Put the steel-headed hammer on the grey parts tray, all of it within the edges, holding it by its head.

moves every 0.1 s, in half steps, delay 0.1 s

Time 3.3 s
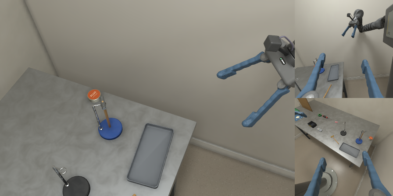C554 R547651359433573489470487594124e643642419 L505662280536507593588532464124e542699179

hold
R485500508499500501500
R461498522497500503500
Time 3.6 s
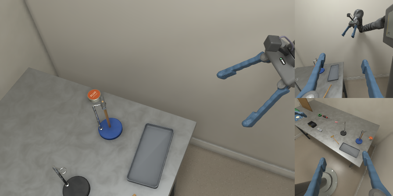C554 R546651360433573489470487594124e643642419 L505662280536507593588532464124e542699179

R434502537496500504500
R415508552495502506500
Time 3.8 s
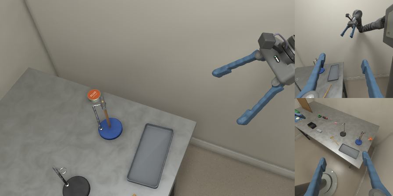C554 R540651363432572488470488595124e641644419 L505662280536507593588532464124e542699179

R403518563493502507500
R399528567493502510496
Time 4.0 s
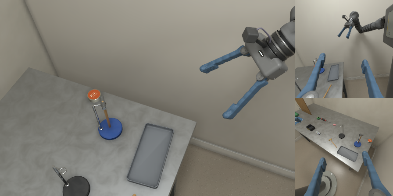C554 R532652368431571486470489595124e638646418 L505662280536507593588532464124e542699179

R399534567493502510500
R401540564493502510490
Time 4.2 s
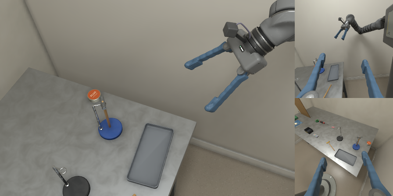C554 R522655375428568485471491595120e635650417 L505662280536507593588532464124e542699179

R403546563493502510500
R403550563493504510491
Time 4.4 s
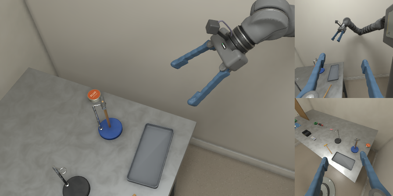C554 R513659380427566483471492595110e632654416 L505662280536507593588532464124e542699179

R403556560493504510500
R404560556493504510490
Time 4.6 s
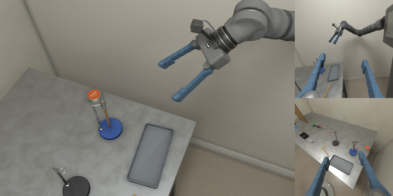C554 R505664386425564482472494596101e628657414 L505662280536507593588532464124e542699179

R406564553493502510500
R408568549493502510491
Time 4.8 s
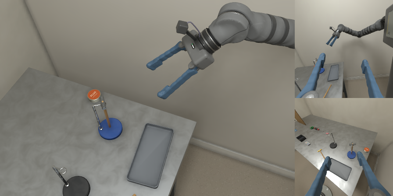C554 R496670391423561481473496596091e623661412 L505662280536507593588532464124e542699179

R407572543493504510500
R408578536493504510495
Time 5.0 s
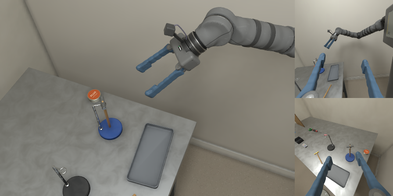C554 R487676395422559480473497596082e618665409 L505662280536507593588532464124e542699179

R414582527493504510500
R419586518495504509500
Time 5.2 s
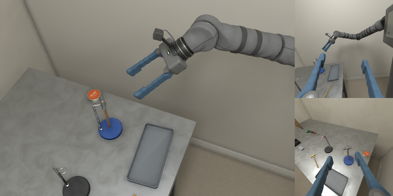C554 R479684398420556479474499596077e612668405 L505662280536507593588532464124e542699179

R431576508495502509500
R446562500496502507500
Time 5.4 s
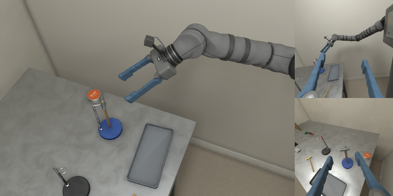C554 R472691399418554478474500597077e607671401 L505662280536507593588532464124e542699179

R466542499
hold
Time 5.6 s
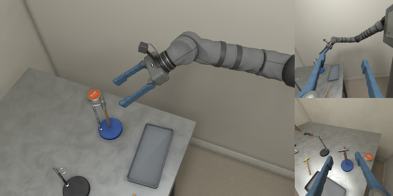C554 R469696399418552478474500597077e604673398 L505662280536507593588532464124e542699179

hold
hold
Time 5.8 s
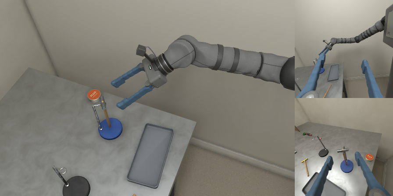C554 R468697399417552478475500597077e603674398 L505662280536507593588532464124e542699179

R497502500500500500497
R486510495
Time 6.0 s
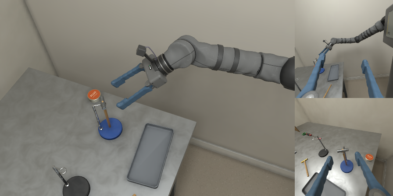C554 R468697399417552478475500597077e603674398 L505662280536507593588532464124e542699179

R470518489500500500494
R460524485500498500500
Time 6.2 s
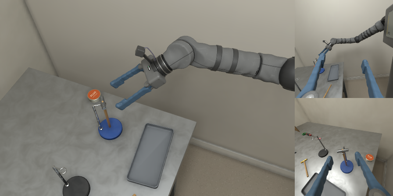C554 R466698398417552478474500597077e601674396 L505662280536507593588532464124e542699179

R455526484
R460524488
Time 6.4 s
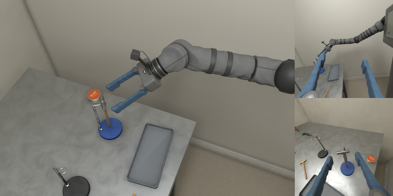C554 R462701397418552477473501596077e597673394 L505662280536507593588532464124e542699179

R465520488501500501500
R478512494
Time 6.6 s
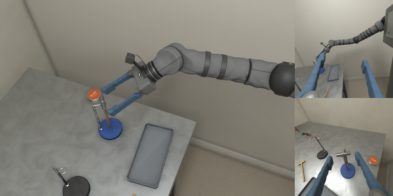C554 R458702396417551477473500596071e593673391 L505662280536507593588532464124e542699179

hold
hold
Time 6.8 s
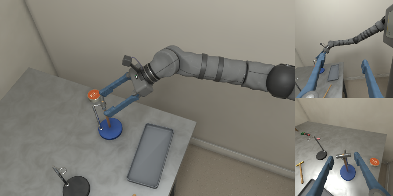C554 R457703395417551477473500596071e592673390 L505662280536507593588532464124e542699179

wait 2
R500502500500500500497
hold
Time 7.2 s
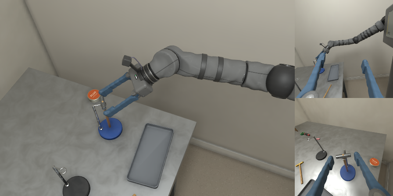C554 R457703395417551477473500596071e592673390 L505662280536507593588532464124e542699179

hold
hold
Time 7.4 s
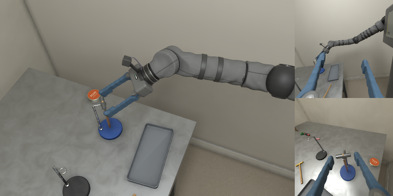C554 R457703395417551477473500596068e592673390 L505662280536507593588532464124e542699179

hold
R500500500500500500467
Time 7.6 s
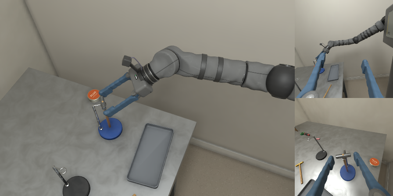C554 R457703395417551477473500596068e592673390 L505662280536507593588532464124e542699179

hold
hold
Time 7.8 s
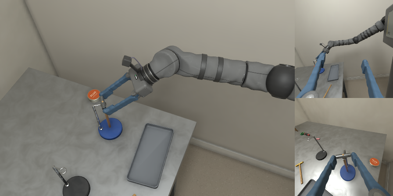C554 R457703395417551477473500596048e592673390 L505662280536507593588532464124e542699179

hold
R500494500
R500472500e499494501
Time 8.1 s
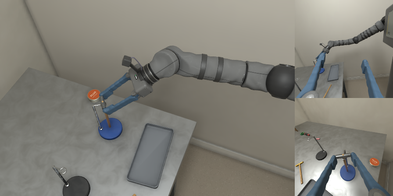C554 R457703395417551477473500596048e592673390 L505662280536507593588532464124e542699179

R500444500
R500416500
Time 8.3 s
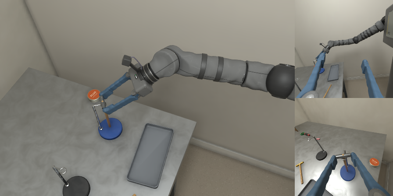C554 R457701395417551477473500596048e592672391 L505662280536507593588532464124e542699179

R500400500
R500390500
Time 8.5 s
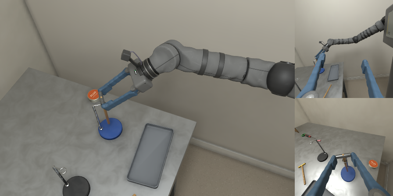C554 R457692395417551477474500596048e592668393 L505662280536507593588532464124e542699179

R500388500
R500390500
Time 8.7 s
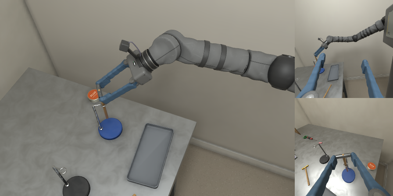C554 R457682395417551478474500596048e591663395 L505662280536507593588532464124e542699179

R500394500
R500410500
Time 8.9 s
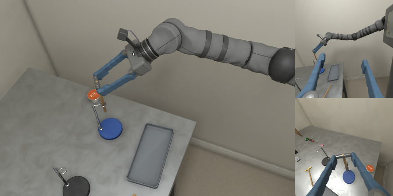C554 R457672395417551477473500596048e591658397 L505662280536507593588532464124e542699179

R500432500
R500462500
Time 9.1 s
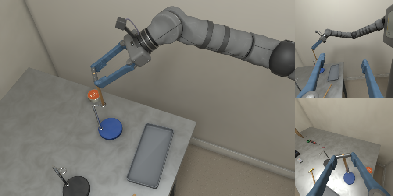C554 R457664395417552477473500596048e590654398 L505662280536507593588532464124e542699179

hold
hold
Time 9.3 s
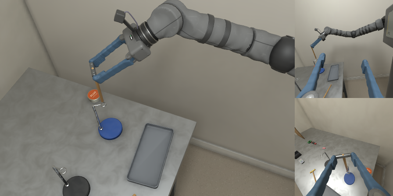C554 R457661395417552477473500596048e590652398 L505662280536507593588532464124e542699179

R500498500
hold
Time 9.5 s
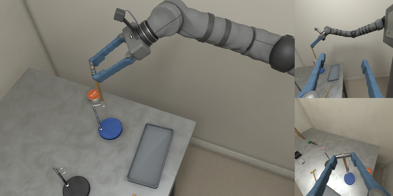C554 R457661395417551477473500596048e590652398 L505662280536507593588532464124e542699179

R503500500499500499500
R511502499494506495500
R522504496488514489500
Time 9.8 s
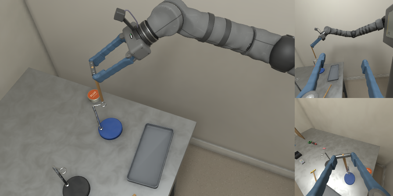C554 R458661395418552477474501597048e590652398 L505662280536507593588532464124e542699179

R533510490484522482500
R540518488481526480500e522510514
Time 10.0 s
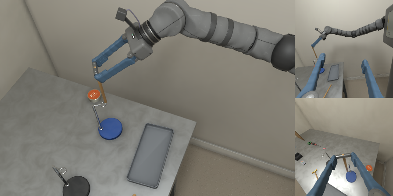C554 R460662395419555480481507598048e592653400 L505662280536507593588532464124e542699179

R542526489478528477500
R541532491476528476500
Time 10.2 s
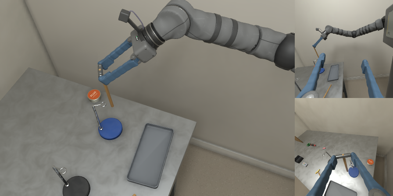C554 R464664393421559483491515598048e594654401 L505662280536507593588532464124e542699179

R538538491476528476500
R535542491476528476500
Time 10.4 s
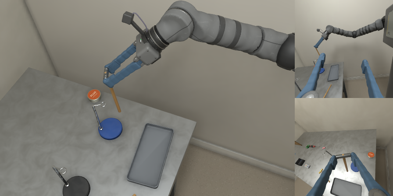C554 R468667393424564486501523597048e596655402 L505662280536507593588532464124e542699179

R532546491476530476500
R529546491476530476500
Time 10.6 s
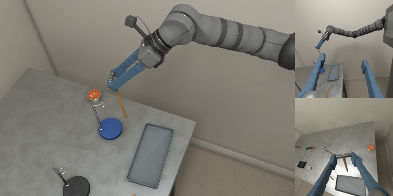C554 R471671392428568487512530595048e597655402 L505662280536507593588532464124e542699179

R528546493476530476500
R528546493476528476500
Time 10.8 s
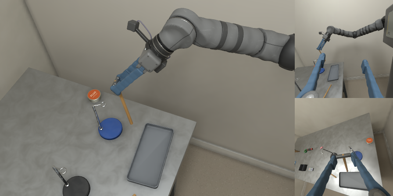C554 R474676391432572489524536590048e597656402 L505662280536507593588532464124e542699179

R528546493476528476500
R526548492476530476500
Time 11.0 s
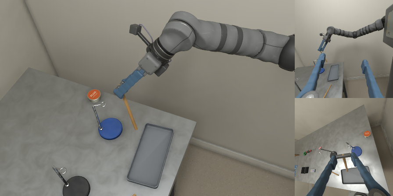C554 R476680390437577489535541584048e597656402 L505662280536507593588532464124e542699179

R525548493478530477500
R525548493478530477500
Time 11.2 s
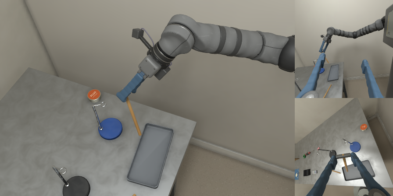C554 R478684390441580489546544577048e596657401 L505662280536507593588532464124e542699179

R525548493476528476500
R524548492476528476500
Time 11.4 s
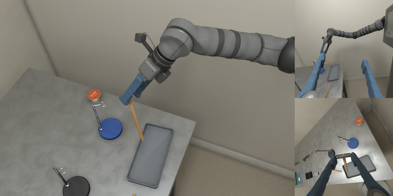C554 R481689389446583488556546569048e596658401 L505662280536507593588532464124e542699179

R524548492476530476500
R524548492476530476500
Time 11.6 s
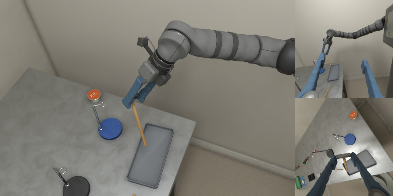C554 R483693388452586486565546560048e595659400 L505662280536507593588532464124e542699179

R524548495476530476500
R522550493476530476500
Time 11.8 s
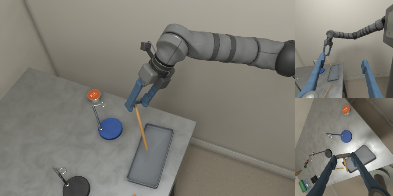C554 R485698388457589484574545549048e595660399 L505662280536507593588532464124e542699179

R524550492479528476500
R522550490478528477500
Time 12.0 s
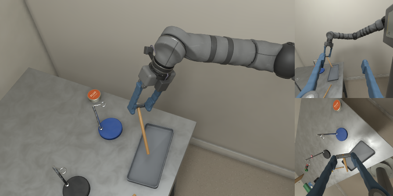C554 R487703387462590481582543539048e594661398 L505662280536507593588532464124e542699179

R522548493478530477500e491520483
R521548495476530476500
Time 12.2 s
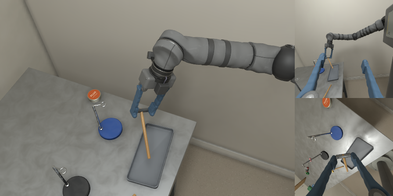C554 R489707386467591477588539528048e593663397 L505662280536507593588532464124e542699179

R521548492476530476500
R519548491476530476500
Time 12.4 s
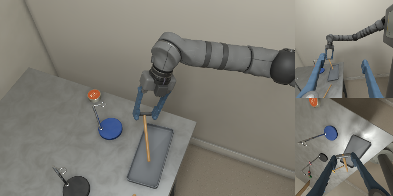C554 R491712386471592473593534516048e592664395 L505662280536507593588532464124e542699179

R519548493478530477500
R519548493478530477500
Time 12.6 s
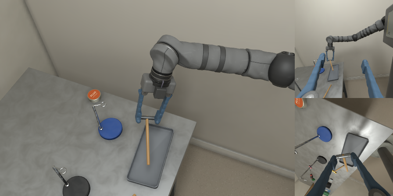C554 R493716385475592469596527504048e591666394 L505662280536507593588532464124e542699179

R519550493478530477500
R519548493478528477500
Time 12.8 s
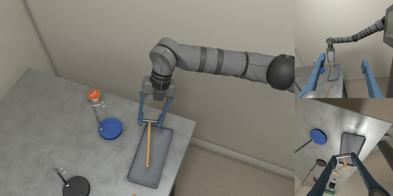C554 R495721384479591464598520493048e590667392 L505662280536507593588532464124e542699179

R518548492478528477500
R515544492479528478500
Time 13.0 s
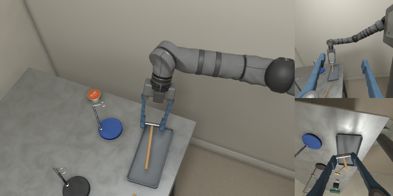C554 R496725384482589459598512483048e589668391 L505662280536507593588532464124e542699179

R514538494482524481500
R511528497485518487500
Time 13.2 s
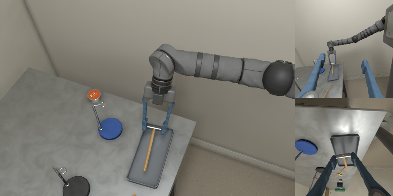C554 R498729383484588455597504474048e588669389 L505662280536507593588532464124e542699179

R507516498
R503506500497504497500
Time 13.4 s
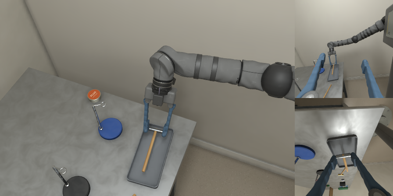C554 R499731383485586452596500471048e588670388 L505662280536507593588532464124e542699179

hold
hold
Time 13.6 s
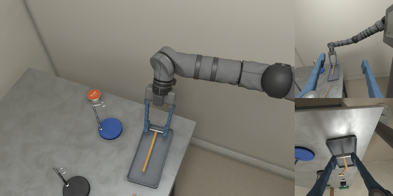C554 R499731383485586452595500470048e588670388 L505662280536507593588532464124e542699179

R500514500
R499528499
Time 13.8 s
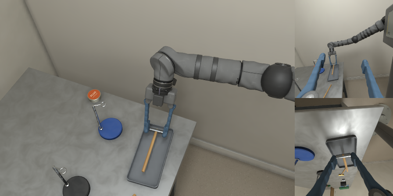C554 R499732383485586452595500470048e588670388 L505662280536507593588532464124e542699179

R500540497
R500540497
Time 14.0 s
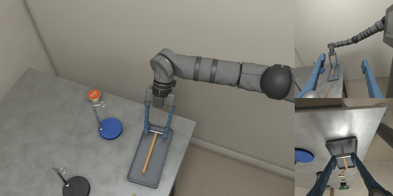C554 R498735382485586452596500470048e587671387 L505662280536507593588532464124e542699179

R500540497
R499534499
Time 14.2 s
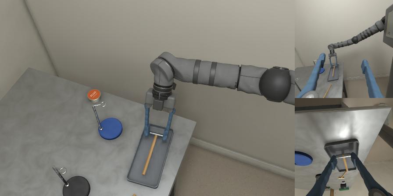C554 R498739382485586452596500470048e586672386 L505662280536507593588532464124e542699179

R500522500
hold
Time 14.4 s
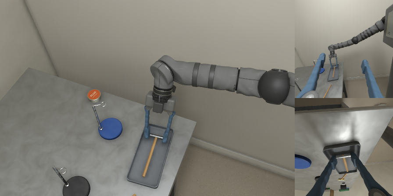C554 R498742382485586452595500470048e586672385 L505662280536507593588532464124e542699179

hold
hold
R500500500500500500512
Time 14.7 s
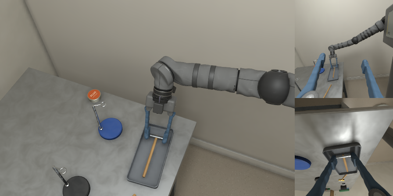C554 R498742382485586452595500470048e586672385 L505662280536507593588532464124e542699179

hold
hold
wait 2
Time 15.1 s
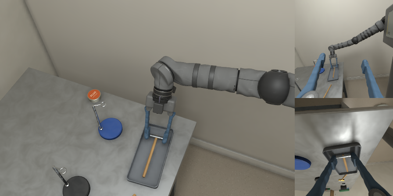C554 R498742382485586452595500470059e586672385 L505662280536507593588532464124e542699179

hold
R500486500
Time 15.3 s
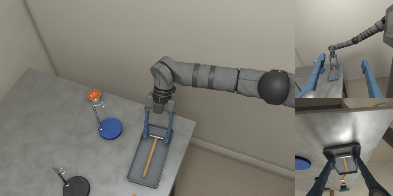C554 R498742382485586452595500470060e586672385 L505662280536507593588532464124e542699179

R500460500
R502428504500500500506
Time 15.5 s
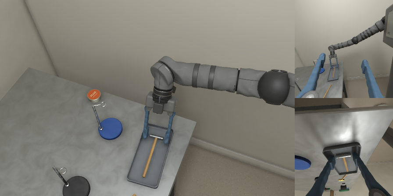C554 R498740382485586452596500470060e586672386 L505662280536507593588532464124e542699179

R503404511
R505390518499500499515e510464533
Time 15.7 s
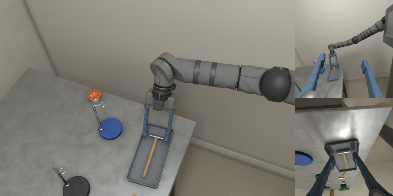C554 R499733383485587452595500470060e588670389 L505662280536507593588532464124e542699179

R507386522
R507398522499500499520
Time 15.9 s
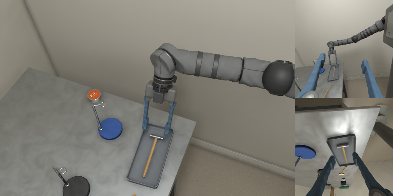C554 R499723384485587452595500470063e589666392 L505662280536507593588532464124e542699179

R507418519
R505446512
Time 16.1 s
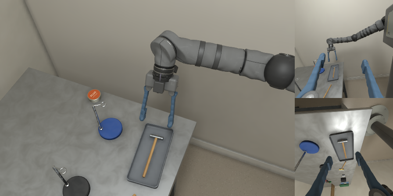C554 R500713386485587452595500470080e590662394 L505662280536507593588532464124e542699179

R503474506500498500500
hold
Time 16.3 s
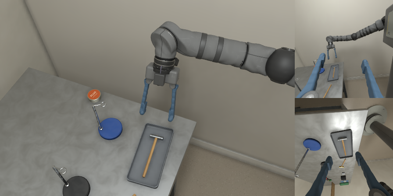C554 R500709388485586452595500470080e590660395 L505662280536507593588532464124e542699179

hold
R500500500
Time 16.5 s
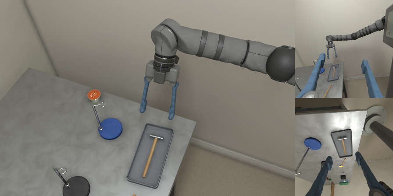C554 R500708388485587452596500471080e590660395 L505662280536507593588532464124e542699179

hold
hold
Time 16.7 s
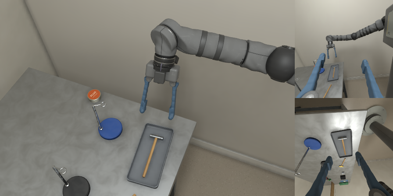C554 R500708388485587452596500471080e590660395 L505662280536507593588532464124e542699179

hold
hold
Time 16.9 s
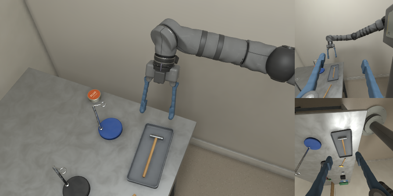C554 R500708388485587452596500471080e590660395 L505662280536507593588532464124e542699179

hold
hold
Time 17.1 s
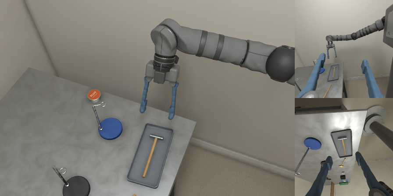C554 R500708388485587452596500471080e590660395 L505662280536507593588532464124e542699179

hold
hold
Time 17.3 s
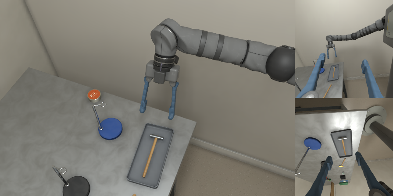C554 R500708388485587452596500471080e590660395 L505662280536507593588532464124e542699179

done
